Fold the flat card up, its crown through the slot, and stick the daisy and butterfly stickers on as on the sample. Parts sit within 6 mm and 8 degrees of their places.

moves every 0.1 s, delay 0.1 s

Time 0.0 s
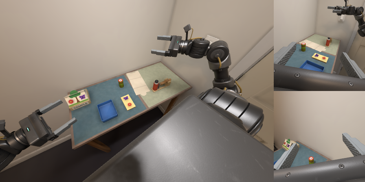C551 R526558382408507539536477590110e618597322 L429587295564507577576510436110e372610187

hold
B502500494
B506500480
L500500501 B511500461
R501501502 B515499446
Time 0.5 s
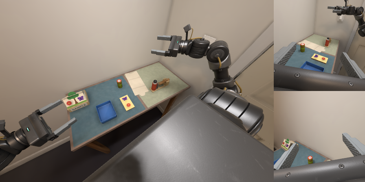C551 R526558382408507539536477590110e618597323 L429587296564506577576510436110e372610188

R502501502 L501500503 B517499440
B516499443
B513499454
L500500498 B509500470
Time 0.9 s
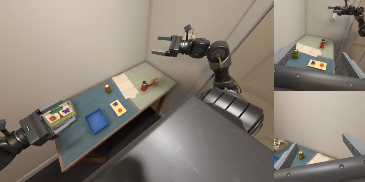C551 R527558382408507539536477590110e618597321 L429587296564507577576509436110e372610187

R499499498 B502500488
R498499499 L499500498 B488500495
R499499498 B472500493
B460500487
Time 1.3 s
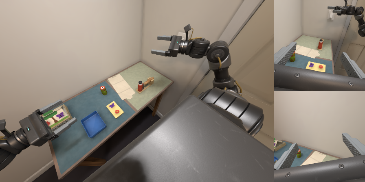C551 R527558382408508539536478590110e620597320 L429588295564507576576509436110e374610186

B458500486
B467500489
B484500494
hold
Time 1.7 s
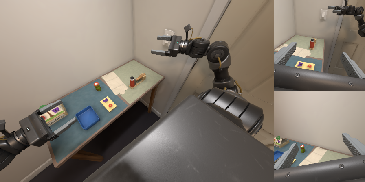C551 R526557382408506539536477590110e616597324 L428586296564507577576510436110e370610189

hold
hold
hold
hold
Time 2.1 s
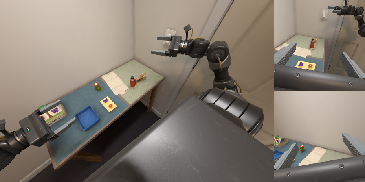C551 R526558382408507539536477590110e618597322 L429587296564507577576510436110e372610188

hold
hold
hold
hold
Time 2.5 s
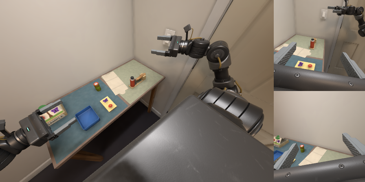C551 R526558382408507539536477590110e618597321 L429587295564507577576509436110e372610187

hold
R495503499498499500479 L504502505499501499460
R489507499495498501460 L508505513497502498460
R480512499490497501462 L516509524493503497460
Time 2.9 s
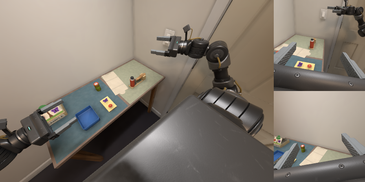C551 R524559382408508537535480591092e618597323 L430588298565507576575507435105e373611191

R473516498487496502470 L524512532491505497460
R466520496484495502500 L532516537489506498460
R462522494482494502500 L536520539487506500460
R459522491481494501500 L537523538486506503460
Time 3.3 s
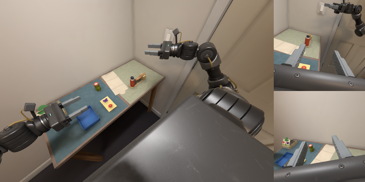C551 R509568380405513528528504596062e615596328 L444595314572518568569494428046e376613212

R457521488481494500500 L537526536486506505460
R455521485482493499500 L535528532486505508461
R454521483482493497500e471501526 L531528530486504512500
R452521480482492496500 L524526527487502515500
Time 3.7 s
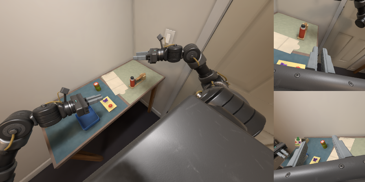C551 R491576374403521515520528594062e606595337 L458606327572538557565488425000e381608236

R452520477482492494500 L517522525489501516500
R452521474483493492500 L509522522490500517500
R454521471484494490500 L501524520492499518500
R456522469485494488500 L495529517493498517500
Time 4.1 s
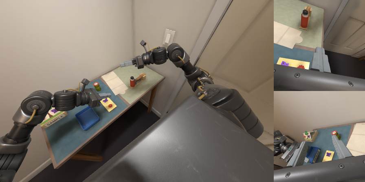C551 R475584365405531501516545588062e589596348 L461615335562559552567493426000e386597253

R459523470487494487500 L493531514495498514500
R463525471489496485500 L493525509497498510500
R468526471491497483500e456486520 L495518505498499507500
R475526475493499482500e464475520 L497509502
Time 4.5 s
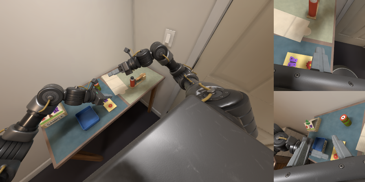C551 R458595352415551488522556580062e570594356 L458625339551571549570500428000e389594258

R481527479495501481500e468471519
R487527485497503481500e469470517
R493527490499504481500e470471514
R499524498501505481500e473470512
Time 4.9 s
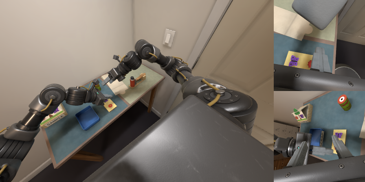C551 R454605347428569489537552577062e557582363 L458626339551571549570500428000e389594258

R504521503503507482500e476470510
R509517510506509483500e477469508
R512513514507509484500e481469507
R515510520508510485500e484467506
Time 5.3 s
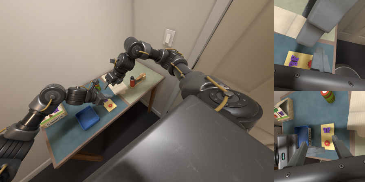C551 R456612350446584500556536574062e548570366 L458626339551571549570500428000e389594258

R518509524508511486500e489465505
R521507528509512487500e492462504
R523506531510512488500e495462503
R523508531511512490500e496468502
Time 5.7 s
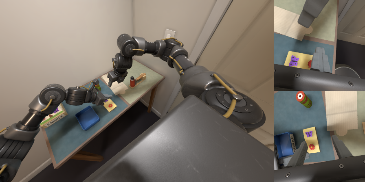C551 R466616363465591521574513566062e545556368 L458626339551571549570500428000e389595258

R521511529510511491500e495474500 Le500500500
R515518523507508493500e492482500
R508525516505505495500e492490499
R503530510503503498500e494494499
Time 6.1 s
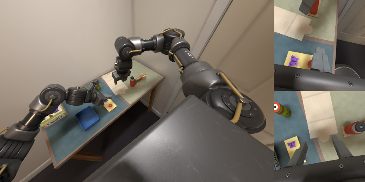C551 R471624371476591533581500558062e543548368 L458626339551571549570500428000e389594258

R500532505e492499500
R498524504e495502500
R498517501
R499508500
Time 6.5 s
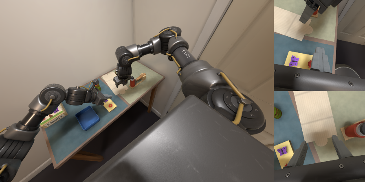C551 R470632373476591533582500558062e541549368 L458625339551571549570500428000e389594258

hold
hold
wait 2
R497505504499500499500
R493511508
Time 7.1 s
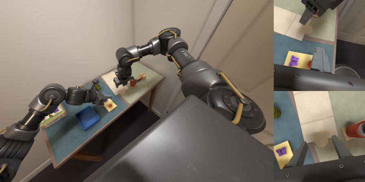C551 R470633373477591533582500558062e540550368 L458625339551571549570500428000e389594258

R489517514498499498500
R485522517497499498500
R484524520497499498500
R485524518497499498500
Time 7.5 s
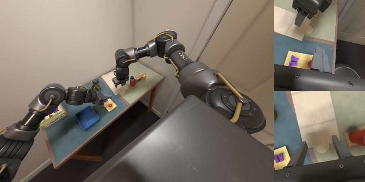C551 R465640378479593530581500558062e535555367 L458625339551571549570500428000e389594258

R489522514
R493521508
R497516504500500500500
R499511501
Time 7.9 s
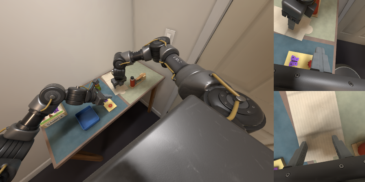C551 R461649383480594527581500559062e531560366 L458625339551571549570500428000e390594258

R500505500
hold
hold
R500500500
hold
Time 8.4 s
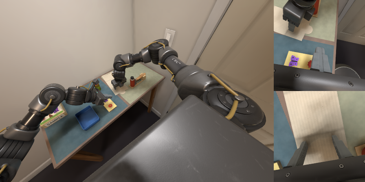C551 R461651384480594527581500559062e531561366 L458625339551571549570500428000e389594258

R500501500
R500503499
R500504499
R500505500
R500505500
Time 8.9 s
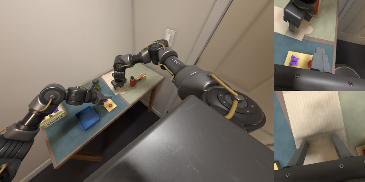C551 R461653384480594527581500559062e531562365 L458625339551571549570500428000e389594258

R500505500
R500500500
hold
hold
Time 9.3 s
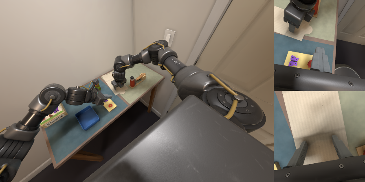C551 R461653383480594527581500559062e531562365 L458625339551571549570500428000e389594258

hold
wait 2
R503502497
R506503494500499500500
R513503486500498500500
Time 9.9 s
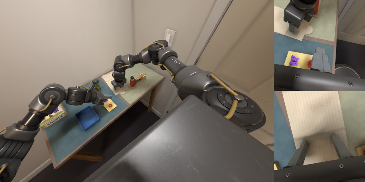C551 R461653383480594528581500559062e532562366 L458625339551571549570500428000e389594258

R520504480500497500500
R524504478499497500500
R524504478499497499500
R523504477499497499500
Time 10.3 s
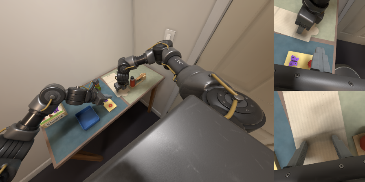C551 R468653376478594527578500562062e540562367 L458625340551571549570500428000e389594259

R523504476499497499500
R524504476499497499500
R524504476499497499500
R524504477499497499500
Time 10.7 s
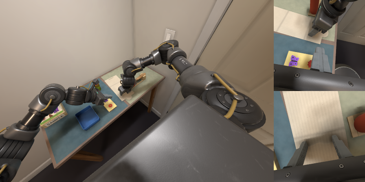C551 R478653366477594527575500566062e547563368 L458625339551571549570500428000e389594259

R524504476499497499500e515500501
R524504476499497499500e514501500
R524504476499497499500e512501499
R521504479499497499500
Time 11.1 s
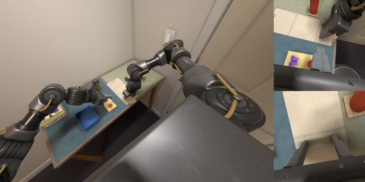C551 R486653358476594526573500568062e553563368 L458625340551571549570500428000e389594259

R518504482
R511503490
R506503495
hold
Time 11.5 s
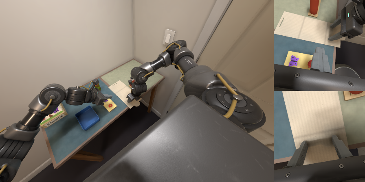C551 R491653352476594525572500570062e555563367 L458625339551571549570500428000e389594258

hold
R505496495
R511490489499499499508
R523490476497500497500
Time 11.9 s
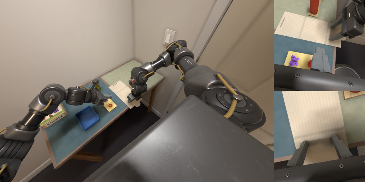C551 R493652351476594524571500570062e556562367 L458625339551571549570500428000e389594258

R534497465495500495500
R532503468496500496500
R522506478
R510505490
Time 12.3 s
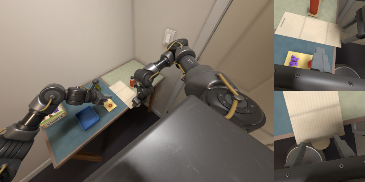C551 R504651340480596520571500570070e557563367 L458625340551571549570500428000e389594259

hold
R501501499
hold
hold
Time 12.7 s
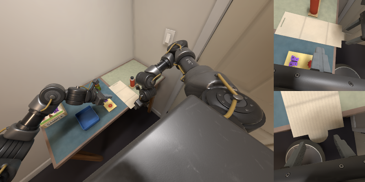C551 R506652338481596520571500570070e557563367 L458625339551571549570500428000e389594258

hold
R497508503
R494515505499500500488e502508498
R493513507
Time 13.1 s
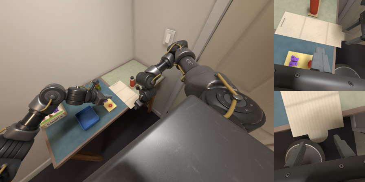C551 R505654338481596519571500570070e558565367 L458625339551571549570500428000e389594258

R493505508500500500500
R495501505
hold
hold
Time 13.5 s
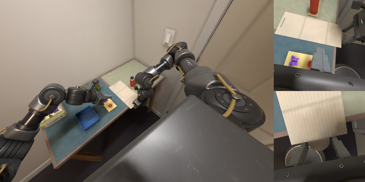C551 R503656341481596519571500570058e557565367 L458625339551571549570500428000e389594258

R500499500500500500482
hold
hold
R500500499
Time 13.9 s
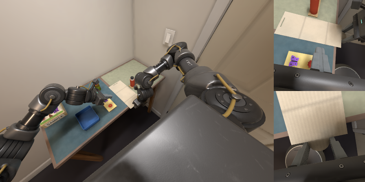C551 R503656341481596519571500570048e557565367 L458625339551571549570500428000e389594258

hold
hold
R500500500
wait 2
R500498500 L500505502
R500495500 L501511506
R497490500 L501520511
R493488498 L502526516
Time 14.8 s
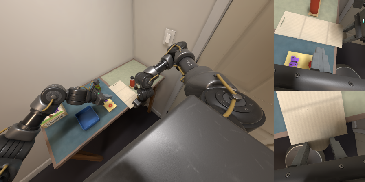C551 R502654341481596519571500570048e557564367 L459629342551571549570500428000e391596259

R489491494 L503530517
R487498489 L504528517
R490504489 L507526515500499500500
R495508492 L509523513
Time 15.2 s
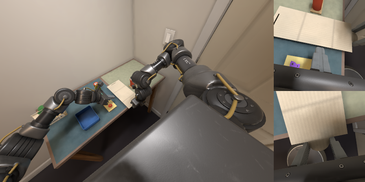C551 R499652338481596519571500570048e548563367 L460639348551571549570500428000e397599261

R499509496 L509520510
R500508498 L508518508
R500505500 L505516505
R499503500 L503515502
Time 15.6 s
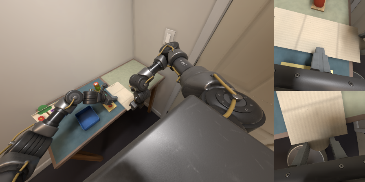C551 R498656337481596519571500570048e547566367 L463648352551571549570500429000e401602262

L501513500
L501511500
L500509500
L500510500
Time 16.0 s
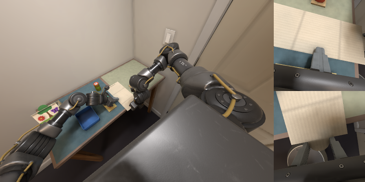C551 R498656337481596519571500570048e547566367 L464652352551571550570500429000e402603262

L500512500
L500513500
hold
hold
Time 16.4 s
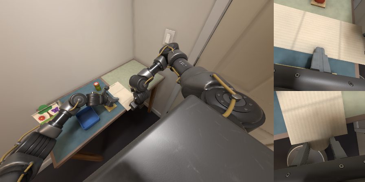C551 R497656337481596520572500570048e547566368 L464652353551569551570500429000e402604262

R500501502500500500500
hold
hold
hold
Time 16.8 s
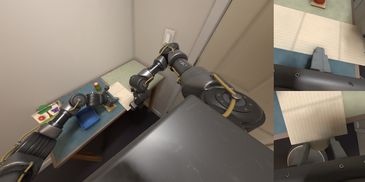C551 R497656337481596519572500570048e548567368 L464652353551569551570500429000e402604262

R500501502500500499510
hold
hold
hold
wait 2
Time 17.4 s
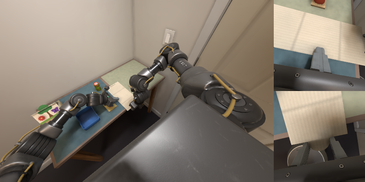C551 R497656337481596519572500570048e547566368 L464652353551569551570500429000e402604262

hold
hold
R499500501500500500500
R499499500
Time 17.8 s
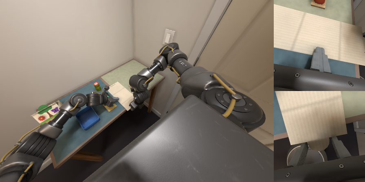C551 R497656337481596520572500570058e547566368 L464652353551569551570500429000e402604262

R499498500
R498496502
R497493503
R496488504499500499500
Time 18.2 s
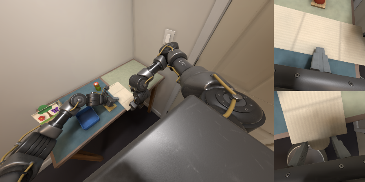C551 R497655337482596519572500570058e546565368 L464652353551569551570500429000e402604262

R495483506497500498500
R493479508496500497500e496469503
R489477511495500496500e493463502
R486478515493500494500
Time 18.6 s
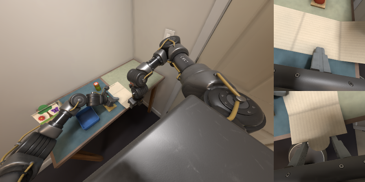C551 R495646339487598513572500570058e544555369 L464652353551569551570501429000e402604262

R482481519492500492500
R479485523491500491500
R476489526492500492500
R474494527494500495500
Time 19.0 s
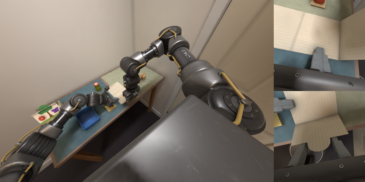C551 R488640346497600503571500570058e540547368 L464652353551569551570500429000e402604262

R475500526496500497500
R475507526
R478511524
R483512519
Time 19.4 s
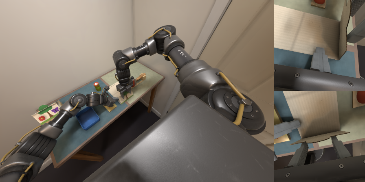C551 R479642356500600499571500570058e533548367 L464652353551569551570500429000e402604262

R487505514
R487493514
R487481515501496501504e492483497
R489474514500490501500
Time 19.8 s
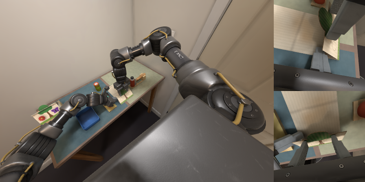C551 R474639361500600500570501571058e529546366 L464652353551569551570500429000e402604262

R492475512500484502509
R491485511499481502500
R490498511499481502505
R489506510499480502500
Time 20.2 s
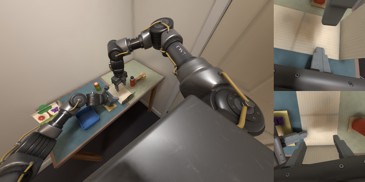C551 R470632365497600499552503586072e528540366 L464652353551569551570500429000e402604262

R488509510500480503504
R487509509500480503500
R488509509500480503505
R487509510499480503500
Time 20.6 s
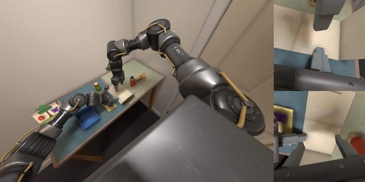C551 R466635368494600497526504597081e526542365 L464652353551569551570500429000e402604262

R488509510499480502505
R488509509500481502500
R487509509500480503505
R488509509500480503500
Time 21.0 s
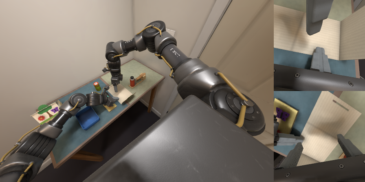C551 R461638372492600495498505600091e521543364 L464652353551569551570500429000e402604262

R488509510500480503504
R488509510500480502500
R487509509499480502505
R488508509499481502500
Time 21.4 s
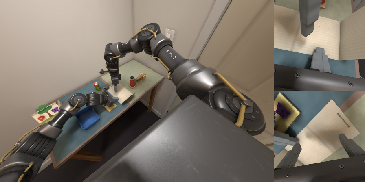C551 R456641375491599492470505595100e515545362 L464652353551569551570500429000e402604262

R488509509499480503505
R488509510500480503500
R488509510500480503505
R488509509500481502500
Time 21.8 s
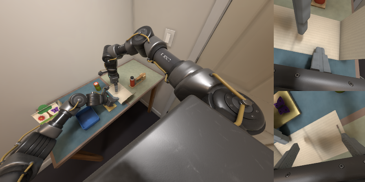C551 R452644378490599488445504583110e509547359 L464652353551569551570500429000e402604262

R489511508500483502500e483514491
R492516506500488502500e487519494
R496520504499493501500
R500519502
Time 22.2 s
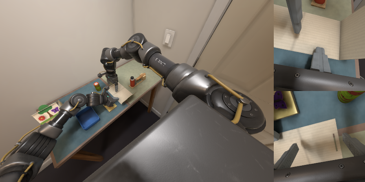C551 R449651380490598486430503572110e503555356 L464653353551569551570500429000e402604262

R501514500500499500500
R502509498
R504506497
R506505496
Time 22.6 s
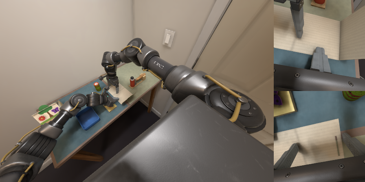C551 R449654379489599487430502571110e504557356 L464652353551569551570500429000e403604262

R506504495
hold
R504504496
hold
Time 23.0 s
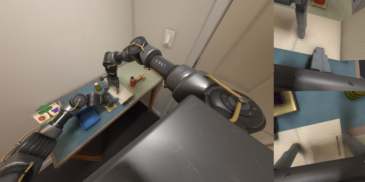C551 R450654379489599487430501572110e506556357 L464652353551569551570500429000e403604262

hold
R503500497
R503496497
R503491497
R503488497
R504485496
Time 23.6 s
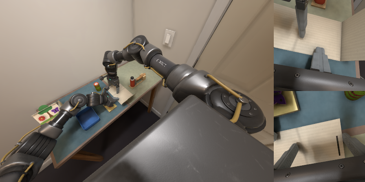C551 R451651378489599487430501572110e507553358 L464652353552569551570500429000e403604262

R505483494
R507480492
R510478490
R513477487
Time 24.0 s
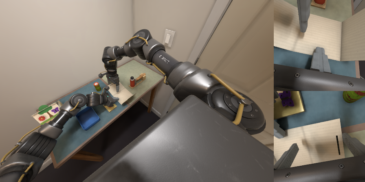C551 R452643377489599488430501572110e512546360 L464652353552569551570500429000e403604262

R516478484
R522480482
R528484482
R537491487497500497500
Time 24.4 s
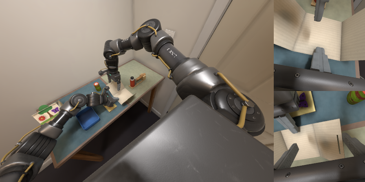C551 R459632370488598488430500571110e523538364 L464653353551569551570500429000e403604262

R545498494
R551505497496501496500
R546505497
R541506490
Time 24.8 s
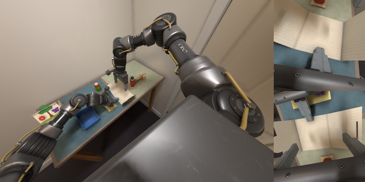C551 R474632368490598485430503571110e538537367 L464652353551569551570500429000e402604262

R534508484
R526514482500500500500
R517519486500500500490
R505520496
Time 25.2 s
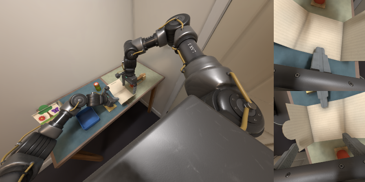C551 R488637361490598485430504571110e549539368 L464652353551569551570500429000e402604262

R495516507499500499476
R486509515499500498500
R481503520498500498477
R481501519497500498500
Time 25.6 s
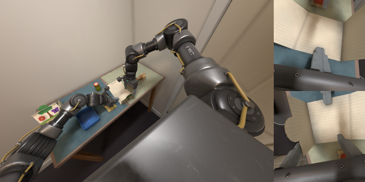C551 R485641364492598484430505571079e543542368 L464652353551569551570500429000e402604262

R486503516497500497492
R490504512497500497500
R492504509496500496496
R494504507496500496500
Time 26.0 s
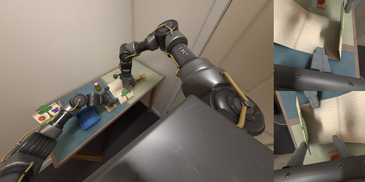C551 R480641369496598480430511571060e534543367 L464652353551569551570500429000e402604262

R495504506496500496500
R497503504
hold
hold
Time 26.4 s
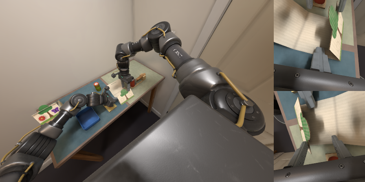C551 R479642371500597476431517570060e529544366 L464652353551569551570500429000e403604262

hold
hold
R499502502
R498503503
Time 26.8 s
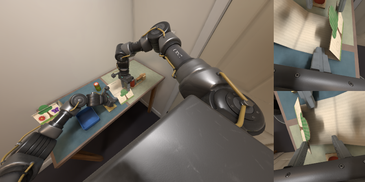C551 R479642371500597476431517570060e529544366 L464652353551569551570500429000e402604262

hold
hold
hold
R501502501500501500500
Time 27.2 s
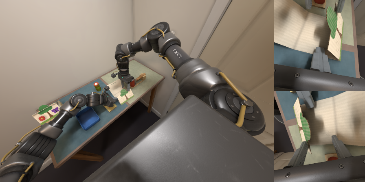C551 R478642371500597476431517570060e529544366 L464652353551569551570500429000e402604262

R502503500500502500500
R503504500500503500500
R504505500500503500500
R504505500499503500500
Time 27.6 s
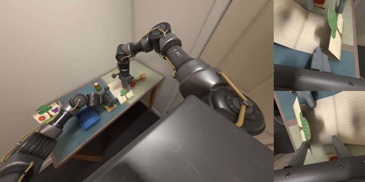C551 R480643371499597476433517573060e531545367 L464652353551569551570500429000e402604262

R502506501
R499506502500501500500
R498506503
R498505503
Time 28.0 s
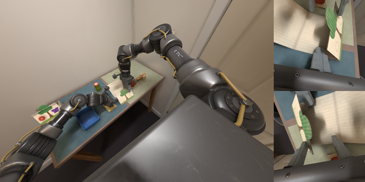C551 R480645371498597476435517574060e531546367 L464652353551569551570500429000e402604262

R498505503
R499504502
R500503500
R502500499
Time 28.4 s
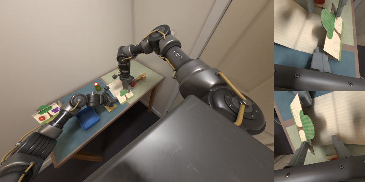C551 R480646371498597476435517574060e531547367 L464652353551569551570500429000e402604262

R503500497
R503500497
R503503498
R502504499
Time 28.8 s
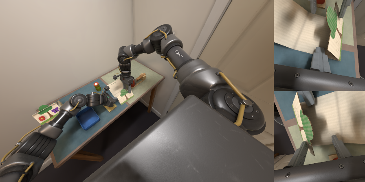C551 R481646369498597476435517574060e533547367 L464652353551569551570500429000e402604262

R502505499
R501505499
hold
hold
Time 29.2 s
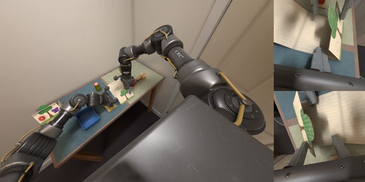C551 R482647368498597476435517574060e533548367 L464652353551569551570500429000e402604262

hold
R500498502500500500516
R500494502500500500530
R500490501
R500487499501500501540
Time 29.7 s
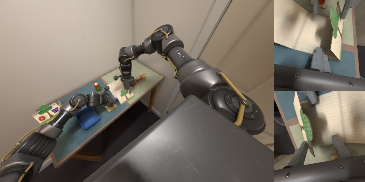C551 R482645368498597476435517574076e534546367 L464652353551569551570500429000e402604262

R502482498503500503527e516483501
R504477497505500505520
R502477498505501505500
R495479503505501505500
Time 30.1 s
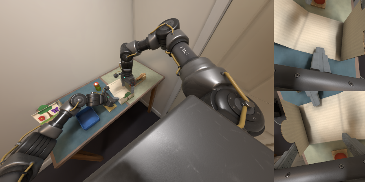C551 R483637367494598481434510575110e542539368 L464652353551569551570500429000e402604262

R480487516504500503500
R465494527503500502500
R454502528501500501500
R450507525
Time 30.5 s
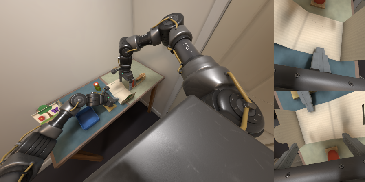C551 R474632373489598487434503575110e533538366 L464652353551569551570500429000e402604262

R451511520
R455514517
R467523508
R479531501
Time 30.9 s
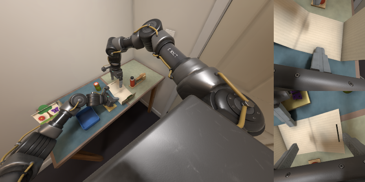C551 R455637381489598486434503575110e513544361 L464652353551569551570500429000e403604262

R491534498
R499529499
R503518497
R505507495
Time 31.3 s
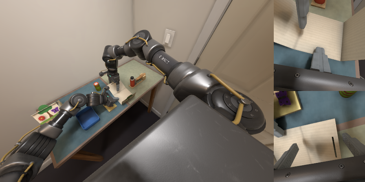C551 R453648379489598486434503575110e509552359 L464652353551569551570500429000e402604262

R506495494
R507487494
R508481492
R510478489
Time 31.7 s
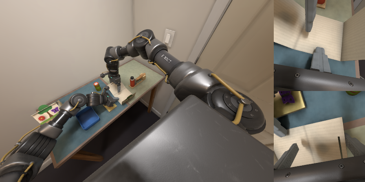C551 R455644376489598487434503575110e515547362 L464652353551569551570500429000e402604262

R515477487
R520477486
R527481488
R534485490499500499500
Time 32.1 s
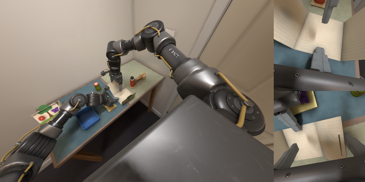C551 R463634370489598487434502575110e526540365 L464652353551569551570500429000e402604262

R541492493498500498500
R544498495
R543504491498500499500
R538508486
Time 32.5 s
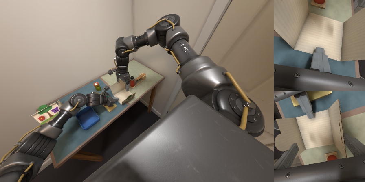C551 R478632367490598486434504575110e543538368 L464652353551569551570500429000e402604262

R530513482500500500500e529504502
R521517482500500500491e518507501
R509520491e505510501
R498520502499500499477
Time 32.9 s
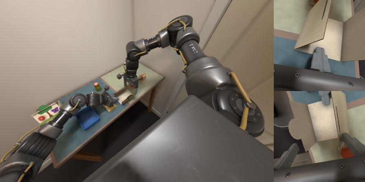C551 R489637360490598486434504575101e551540368 L464652353551569551570500429000e402604262

R488513515499500499500
R482504521498500498483
R482500521497500498500
R485502517497500497490
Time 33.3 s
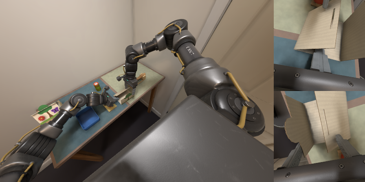C551 R485640365491598484434506575070e543542368 L464652353551569551570500429000e402604262

R489504513496500497490
R492505510496500497497
R494505508495500496500
R495504506496500496500
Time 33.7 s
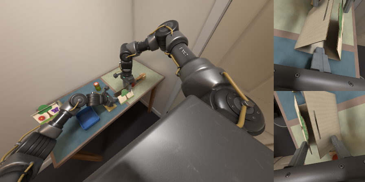C551 R481642370496597478435514575059e535544367 L464652353551569551570500429000e402604262

hold
R499502502499500499500
hold
hold
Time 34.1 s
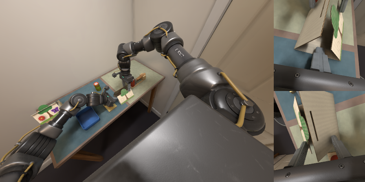C551 R480642371498597476435518574059e532544367 L464652353551569551570500429000e402604262

hold
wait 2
R500503501
R500504501
R500506500
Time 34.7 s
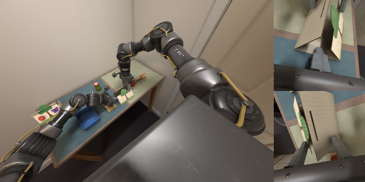C551 R480642370498597476435517574059e532544367 L464652353551569551570500429000e402604262

R500506500
R499506501
R499506502
R499508502
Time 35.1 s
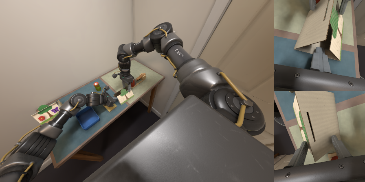C551 R480643371498597476435517574060e532545367 L464652353551569551570500429000e402604262

R499508502
R498507503
R498508503
R500507501
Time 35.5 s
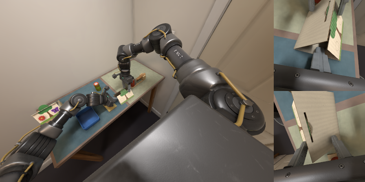C551 R480644371499597475435518574060e530546367 L464652354551569551570501429000e402604263

R501506499
R503505498
R504505497
R504506496
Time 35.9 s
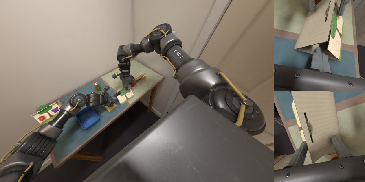C551 R481645370499597476435518574060e532546367 L464652353551569551570500429000e402604262

R503507497
R502505498
R502505499
hold
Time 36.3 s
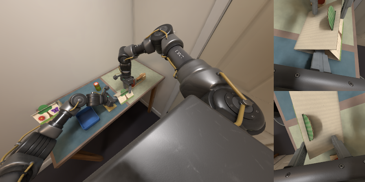C551 R482646369498597476435517574060e534547367 L464652353551569551570500429000e402604262

hold
R502502499499500499510 L500511498
R502499500499500499516 L500509498
R503494500 L500505498
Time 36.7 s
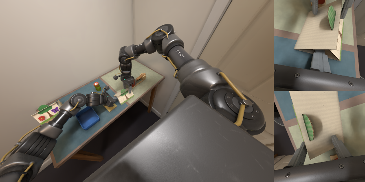C551 R482646368498597477435517574067e534546367 L464652353551569551570500429000e402604262

R502487502 L500501497
R502476503 L497495495
R503468503500501500495 L493489492
R506468501500504501500 L489483489
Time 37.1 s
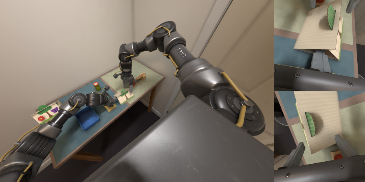C551 R483637369498597476436517575076e537541366 L463650351551571549570500429000e401603261

R509474499501508502491 L487483488499500498500
R512482497501513504500 L490484492497500493500
R514488498502517505496 L494487498494499488500
R515492497502518505500 L498489502493499485500
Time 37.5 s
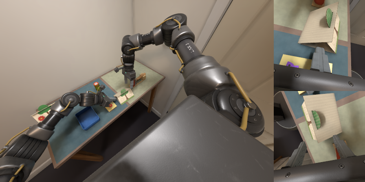C551 R487629368491597478445514583063e550537367 L459644348555569548570494429000e396601259

R515492497502518505495 L499490503492499484513
R515491496502518505500 L499489502492499483500
R515491497503518505496e537499495 L499488503492499482516
R515492497503518505500 L499489503492499482500
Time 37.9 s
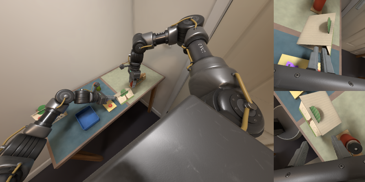C551 R494625367479597487470507595054e566538366 L459639349570558541566467433016e397600261

R515492497502518505494 L498489504492499483505
R516492497502518505500 L498489504492499483500
R515491497502518505500 L499488505492499483503
R514491497502516504500 L501490505493499485500
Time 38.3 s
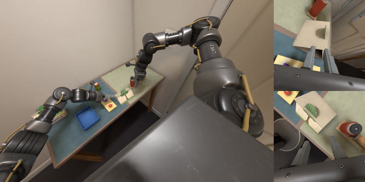C551 R500622366470595496495502600048e580539363 L458635350582544536557445439024e399597264

R513493498502514504500 L505492507494499487506
R509495499502510502500 L513496513496499492500
R504498500501505501500 L519500517
L520502516500500499500
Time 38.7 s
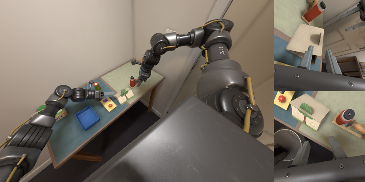C551 R504620365466594503509500600048e586539361 L462633355587536535550435443030e405593271

L515502513
R500500499 L508501507
hold
hold
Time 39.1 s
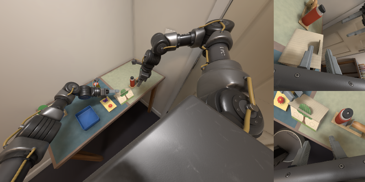C551 R504620365466594503509500600048e586539360 L466633359587535535549435442030e410591274

hold
hold
hold
hold
R500499498
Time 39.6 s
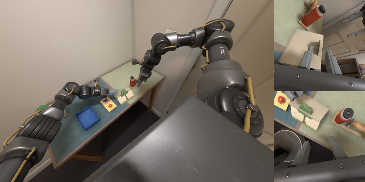C551 R504620365466594503509500600048e586539360 L466633359587535535549435442030e410591274

hold
R500499499
hold
hold
L504502501
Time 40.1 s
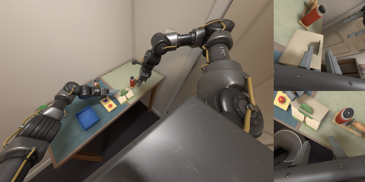C551 R504620365466594503509500600048e586539360 L466633359587535535550435442030e410591274

L508504503
L512505505
L513504505
L513505505
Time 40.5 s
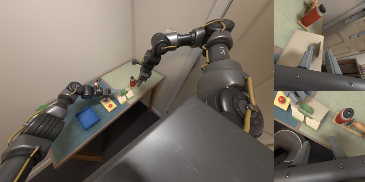C551 R504620365466594503509500600048e586539360 L471635360587535535549435442030e414590276

L512505505
L510504504
L508503503
L504502502
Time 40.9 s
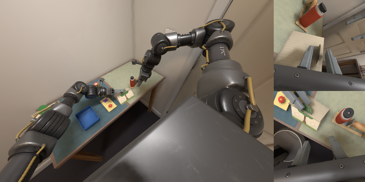C551 R504620365466594503509500600048e586539360 L474637362587535535549435442030e419589279

hold
hold
L500500499499500500470
hold
hold
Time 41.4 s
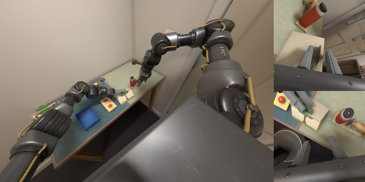C551 R504620365466594503509500600048e586539360 L475637362587535535549434443018e420588279

hold
hold
hold
hold
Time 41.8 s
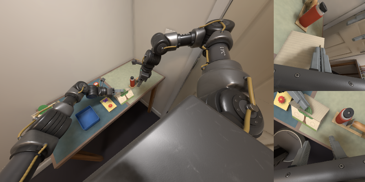C551 R504620365466594503509500600048e586539360 L475637362587535535549435443000e420588279

hold
L500497500498499499500
L500493500495498498500
L498486498491496497500
L495479496488495496500
L488471491486494494500
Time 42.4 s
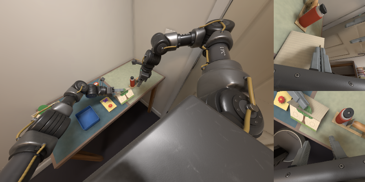C551 R504620365466594503509500600048e586539360 L474632361587536535549427453000e416590277

L481465486486494494500e476513484
L472469480488495495500e470514479
L466476476490496496500e465511475
R497501498500502500500 L462486472492496497500e459509470
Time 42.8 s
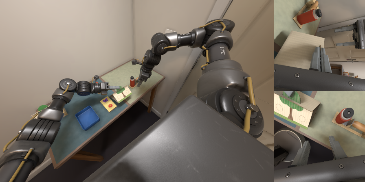C551 R504619365466594503509500600048e586539360 L464620355586536536547417470000e404595269

R493502495500505501500 L459492469493497497500e458505467
R485505489500509501500 L457496467494497497500e460504465
R478508484501514501500 L456497467494497496500e462501465
R472511481501517501500 L457497467494497497500e464499464
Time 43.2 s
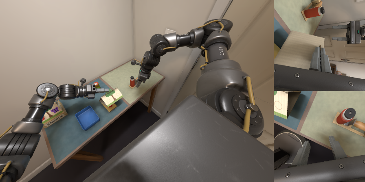C551 R500621362466594506518500598048e580539363 L450618344586536537545413479000e388597255

R469512480501519502500 L456496468494497497500e465495464
R468512479501519502500 L457496468495497497500e467493465
R469512478501519502500 L457496469495497497500
R469512478501519502500e434497505 L457496468494497497500e473490465
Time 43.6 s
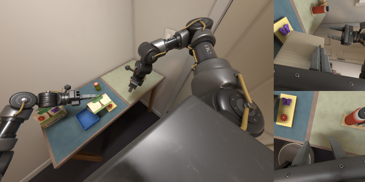C551 R488626354467593516542499591048e560539367 L432616331585536538543410488000e375595241

R470512479501519502500e431497500 L457496468494497497500e474487466
R470512479501519502500e428498495 L456496467494497497500e476485466
R470512479501517502500e431501490 L457497468494497497500e477482467
R471511479500512501500 L458497469494497497500
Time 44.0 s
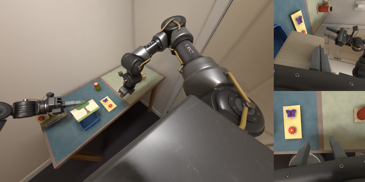C551 R476631346470592526564500577048e532539365 L415615318585535539539408498000e365589227

R472509479500508501500 L458498469494497498500
R473508480 L459504469494497498500e485482474
R473509480 L461511470494497498500e487482478
R474509481 L463519473495498497500e491483486
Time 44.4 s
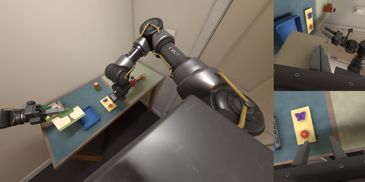C551 R464634338471591529571500570048e513541360 L398615305584536540536407507000e359582216

R475507482 L467522477495498498500e494486492
R481505486 L475520483496498499500e496490497
R488504491 L484513488497499499500
R495502495 L493507493
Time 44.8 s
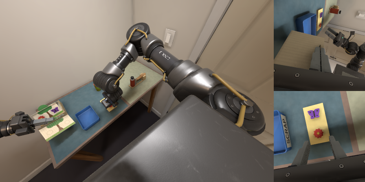C551 R455637331471591529571500570048e503543355 L386623297584536540533407514000e358578214

hold
hold
hold
hold
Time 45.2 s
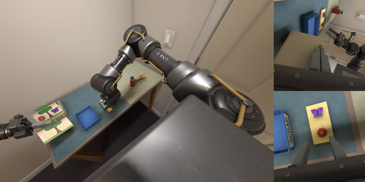C551 R454638330471591529571500570048e502544354 L385625296584536540533407514000e357578214

R498506505
R496513509
R495519513
R494522513
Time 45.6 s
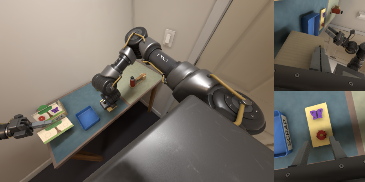C551 R453642333471591529571500570048e504548356 L385625296584536540533407514000e357578214

R494519511
R495515507
R497510504
R498507502
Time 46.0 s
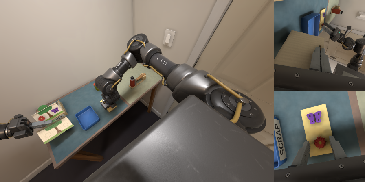C551 R451649336471591529571500570048e505554357 L385625296584536540533407514000e357578214

hold
hold
R500500500
R500500500500500500478
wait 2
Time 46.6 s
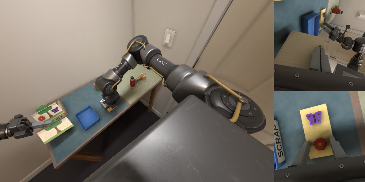C551 R451650337471591529571500570048e505554357 L385625296584536540533407514000e357578214

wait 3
R500500500500500500492
hold
hold
R500496500
R500489499
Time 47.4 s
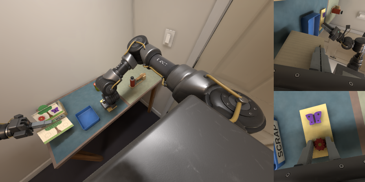C551 R451650337471591529571500570031e505554357 L385625296584536540533407514000e357578214

R499477499
R498467498e495470497
R495455496
R492451492
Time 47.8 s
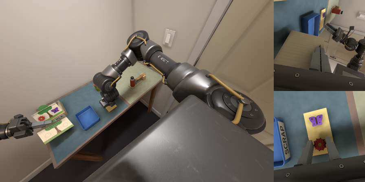C551 R450640336471591529571500570031e504543356 L385624296584536540533407514000e357578214

R482457485499499502500
R472469477498497505500
R463482469497496508500
R456489463497496510500
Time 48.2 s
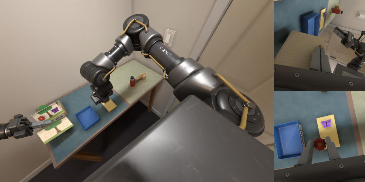C551 R442624329466590526569505572031e499534351 L385624296584536540533407514000e357578214

R454493460497496510500e472505481
R454494460496496510500e473506480
R454493460496495511500e476506481
R454493460496495511500
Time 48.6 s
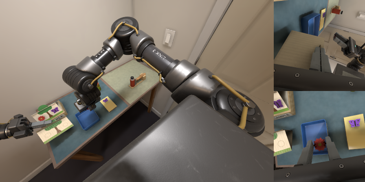C551 R423621314453586520564517575031e488537343 L385624296584536540533407514000e357578214

R455493461497495511500
R457493461497496510500
R461493462498497507500
R466493463499498504500
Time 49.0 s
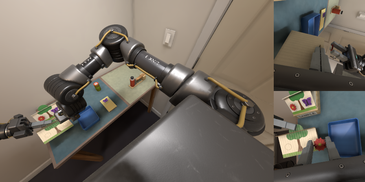C551 R404618296440579513556529578031e479540334 L385624296584536540533407514000e357578214

R471494464499499502500
R475494467
R481495474
R487496482
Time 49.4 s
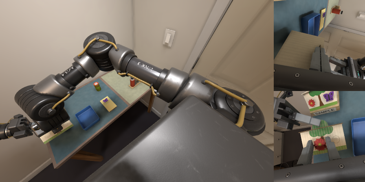C551 R394616284439578512554531578031e470541322 L385624296584536540533407514000e357578214

R494498491
hold
hold
hold
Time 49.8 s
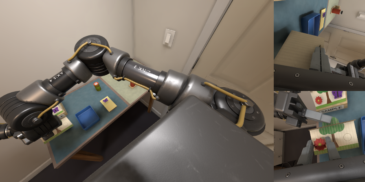C551 R392615281439578512554531578031e469541320 L385624296584536540533407514000e357578214

hold
R498506499
R496512498
R495514498
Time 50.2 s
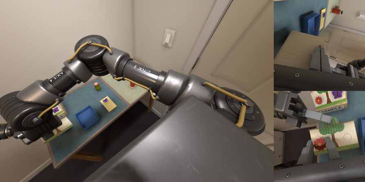C551 R391617280439578512555531578031e468543319 L385624296584536540533407514000e357578214

R496512498
R497509498e496503495
R499507498500500500512
hold
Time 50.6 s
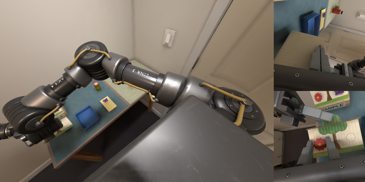C551 R389622280439578512554531578031e467545317 L385625296584536540533407514000e357578214

hold
hold
R500499501
R501493502
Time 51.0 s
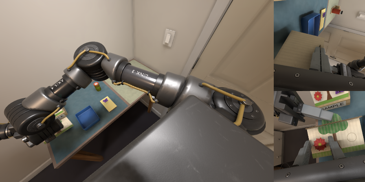C551 R389622279439578512554531578043e467545317 L385625296584536540533407514000e357578214

R501488503500500501471
R501489503
hold
hold
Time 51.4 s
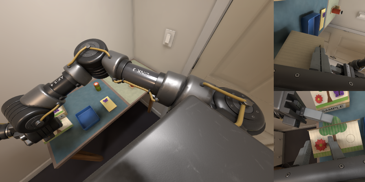C551 R390618281438578512554531578020e468543319 L385625296584536540533407514000e357578214

hold
hold
hold
R500502499
R499505499
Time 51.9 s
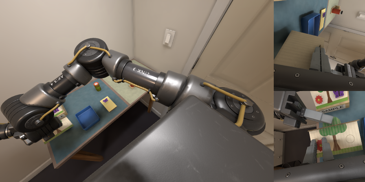C551 R390619280438578512554531578014e468543318 L385625296584536540533407514000e357578214

R498506499
R498506499
hold
hold
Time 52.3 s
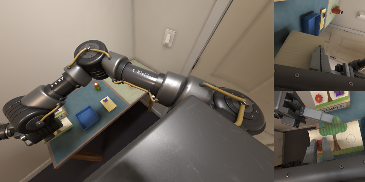C551 R389621280438578512554531578014e467544318 L385625296584536540533407514000e357578214

hold
R501499500
R502495502500500500506
R507488505
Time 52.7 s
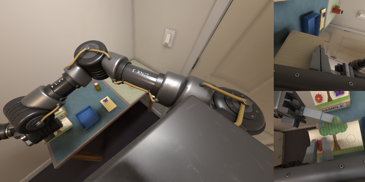C551 R390619281438578512554531578019e468544318 L385625296584536540533407514000e357578215

R512482510500500500516
R519484520
R525491530500500500509
R530502538
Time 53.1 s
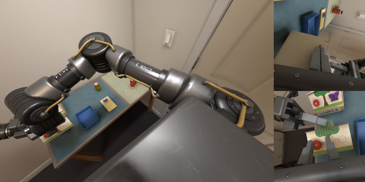C551 R398614289438578512554531578039e473540327 L385625296584536540533407514000e357578215

R531511542500500499510
R531515544
R531515543500500500507e536508538
R532515544500500500500
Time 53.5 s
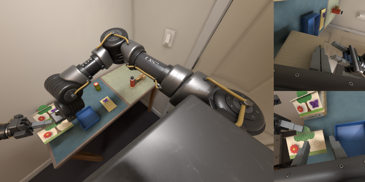C551 R408619304439578512554531578056e486542342 L385625296584536540533407514000e357578214

R532514544501501499500
R533512544502502495500
R534509545503504491500
R535505546504506487500e518485510
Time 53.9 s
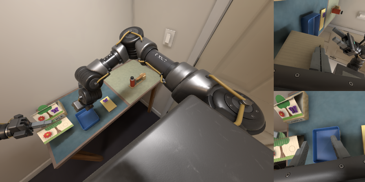C551 R423624324445582516559524577056e500544353 L385625296584536540533407514000e357578214

R535503546505507485500e513479505
R536502546506507484500
R535504545505507484500
R528515536504505487500
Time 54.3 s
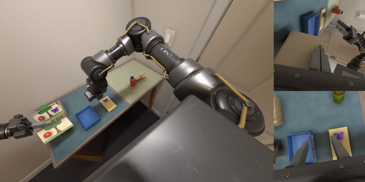C551 R436625341463589526568507573056e506537356 L385624296584536540533407514000e357578214

R519526524503504492500
R510532511502502496500
R504528504
R501516500
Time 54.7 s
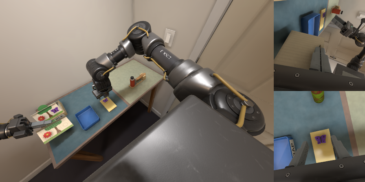C551 R441636347471591529571500570056e506543356 L385624296584536540533407514000e357578214

R500506499
hold
hold
hold
R498506502
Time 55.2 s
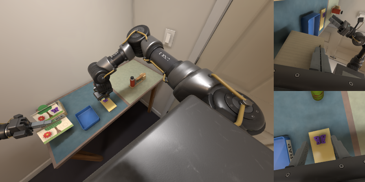C551 R441638347471591529571500570056e505545356 L385624296584536540533407514000e357578214

R496514504
R494521505
R493522506
R494519505
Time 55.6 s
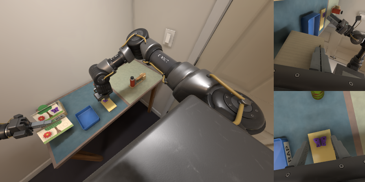C551 R439643348471591529571500570056e504550356 L385624296584536540533407514000e357578214

R496514504500500500500
R497509503e497504499
R498506502
hold
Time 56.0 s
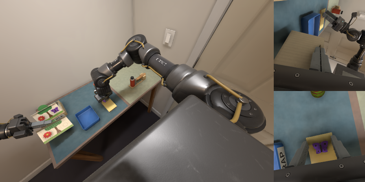C551 R437649350471591529571500570056e503553355 L385625296584536540533407514000e357578214

R500502500
hold
R500500500500500500478
hold
hold
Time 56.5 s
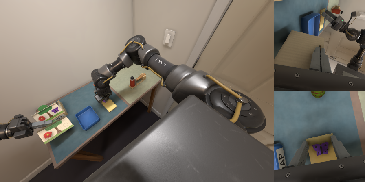C551 R437650350471591529571500570049e503554355 L385625296584536540533407514000e357578214

hold
R500500499500500500492
hold
hold
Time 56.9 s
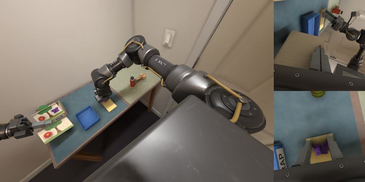C551 R437650350472591529571500570038e503554355 L385625296584536540533407514000e357578214

hold
R500496500
R500490500
R500480500
R499470499
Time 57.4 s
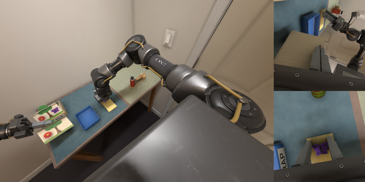C551 R437648350472591529571500570038e503551355 L385625296584536540533407514000e357578214

R498460496
R496454493
R491457487499499502500e498468495
R485465479498498504500
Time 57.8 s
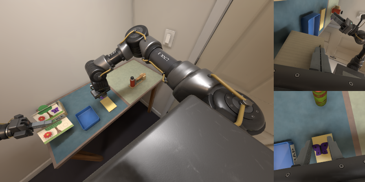C551 R435630347470591529571501570038e503539355 L385625296584536540533407514000e357578214

R477478468497497507500
R472489460497496509500
R469495455496495510500
R468496454496495511500
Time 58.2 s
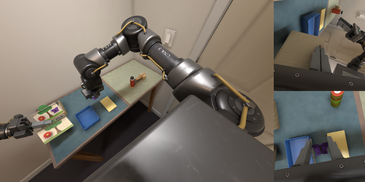C551 R426623335461589524567510573038e498537351 L385624296584536540533407514000e357578214

R467495454496495511500
R468495454496495511500e479507485
R468495454497495511500
R469495455497496510500
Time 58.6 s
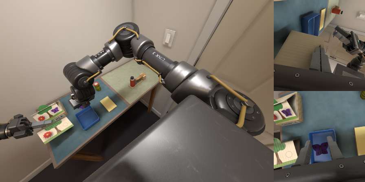C551 R414621317447583516560523577038e489540345 L385624296584536540533407514000e357578214

R471497459497497507500
R474499464498498505500
R480500474
R487500483
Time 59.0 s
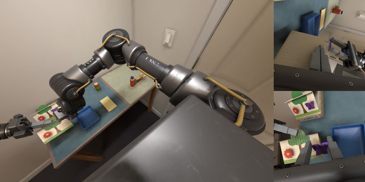C551 R402620301439578512554531578038e481544337 L385624296584536540533407514000e357578214

R494500492
hold
hold
hold
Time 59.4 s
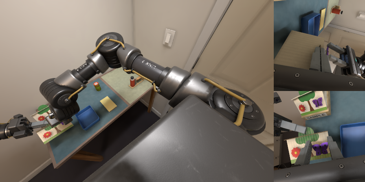C551 R400621298439578512554531578038e479544335 L385624296584536540533407514000e357578214

hold
R498506499
R497512499499501500500
R496515498
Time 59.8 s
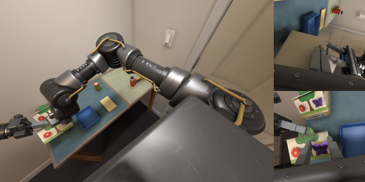C551 R399623298439578512555531578038e478546335 L385624296584536540533407514000e357578214

R496513499500501500500
R497509498500501500500
R498505498500501500512
hold
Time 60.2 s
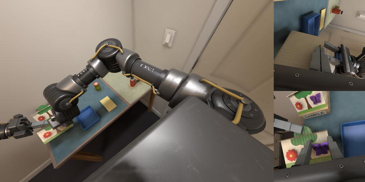C551 R398627297439578512556531577038e477549333 L385624296584536540533407514000e357578214

R500501500
hold
R501499500
R505494499
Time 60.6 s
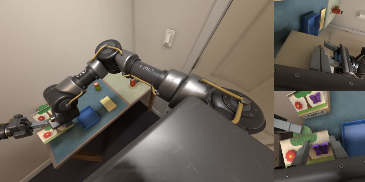C551 R398627297439578513556531577050e477549333 L385624296584536540533407514000e357578214

R509490497
R508491497
hold
hold
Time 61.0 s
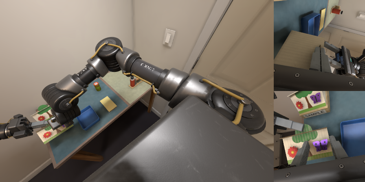C551 R400624296439578513556531577050e478547334 L385624296584536540533407514000e357578214

R500500500500499500464
hold
R501500500500500500500
hold
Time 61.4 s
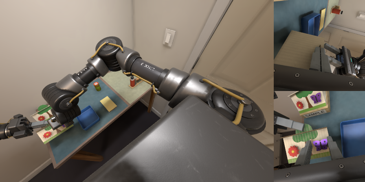C551 R400624296439578512556531577016e478547334 L385624296584536540533407514000e357578214

hold
hold
hold
R499503499e498500498
R498507499e498501497
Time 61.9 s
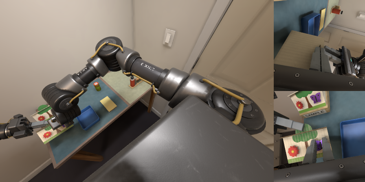C551 R400624296439578512556531577014e478547334 L385624296584536540533407514000e357578214

R497509499e498504497
R497508499
R498505499
R499503500
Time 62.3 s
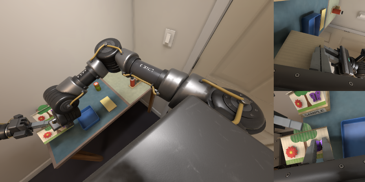C551 R399627295439578512556531577014e477549333 L385625295584537540533407515000e357578214

hold
hold
hold
R500498501
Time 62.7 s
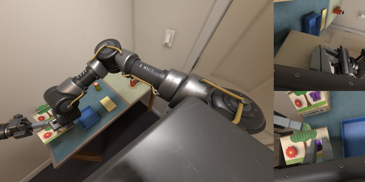C551 R399628295439578512556531577014e477549333 L385625295584537540534407515001e357578214

R502493501
R506484503
R509477505501499499512
R513477509504497497500
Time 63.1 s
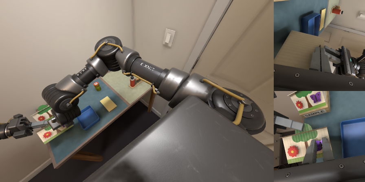C551 R402621297440579512555530578016e478545334 L385624296584536540533407514000e357578214

R515482512507495494522 L500500500501500500500
R517490515511493491500 L500502500503501501500
R516496517513491490504 L500503500507503503500
R515500517513491490500 L500505500511505505500
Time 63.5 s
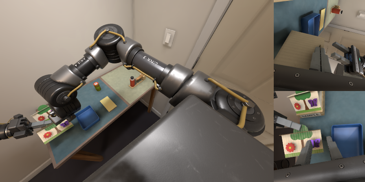C551 R407617302446582518550514585040e480536334 L385625296584535540535407509000e357578214

R513501516511492491500 L500507500515506507500
R509500510507495493500 L501509500517507508500
R505500505504498497500 L500509500517507508500
L500509500517507508500
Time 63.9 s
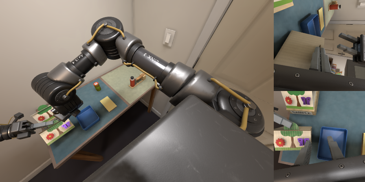C551 R411618306452585523544500590040e479533333 L385628296585535540544411486000e357578215

L500508500517507508500
L500509500517507509500
L500509500517507508500
L500510500516506508500
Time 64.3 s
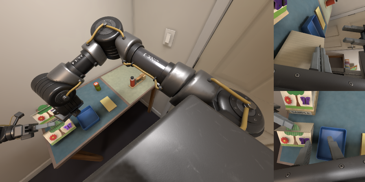C551 R411618306452585523544500590040e479533333 L385632296584536540551423461000e357577215

L500510500514506507500
L500510500510504505500
L500508500507503503500
L501506500
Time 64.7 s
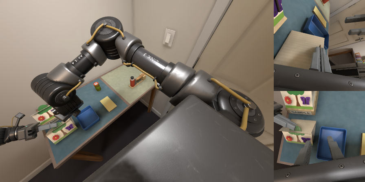C551 R411618306452585523544500590040e479533333 L385636296584536540553434447000e358578216

L501503500501501500526
L501501500500500500500
hold
hold
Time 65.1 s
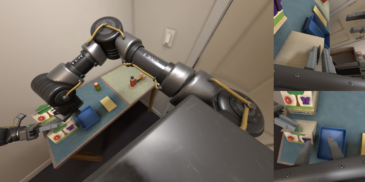C551 R411618306452585523544500590040e479533333 L385636296584536540553435446026e358578216

L500500500
hold
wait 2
L496498498
L491495495
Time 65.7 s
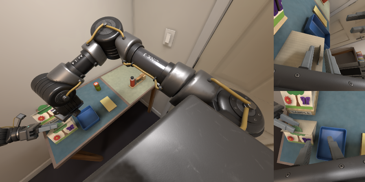C551 R411618306452585523544500590040e479533333 L384636295584535540553435446026e358578216

L484492492
L481488488
L482480483
L485472478
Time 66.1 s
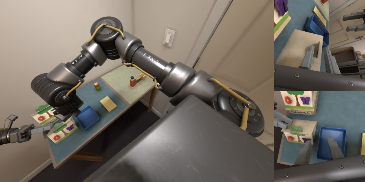C551 R411618306452585523544500590040e479533333 L377630290584536540553435446026e356573214

L490465474
L493462473
L496468477
L498478485
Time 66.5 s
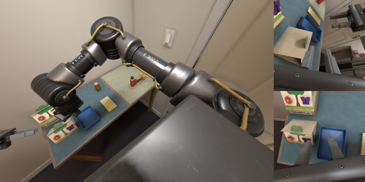C551 R411618307452585523544500590040e479533333 L374617280584536541554435446026e353565202

L499488492
hold
hold
hold
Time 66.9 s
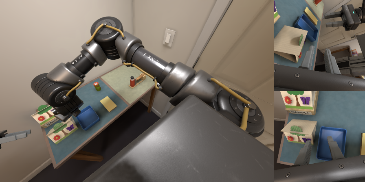C551 R411618306452585523544500590040e479533333 L374615279584536540553435446026e352564199

hold
hold
hold
hold
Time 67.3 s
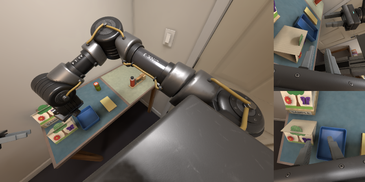C551 R411618306452585523544500590040e479533333 L374615279584536540553435446026e352564200

hold
hold
hold
hold
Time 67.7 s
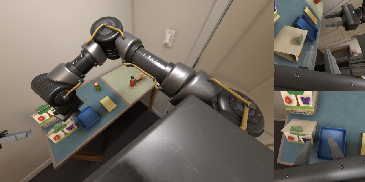C551 R411618306452585523544500590040e479533333 L374615279584535540553435446026e352564200

done
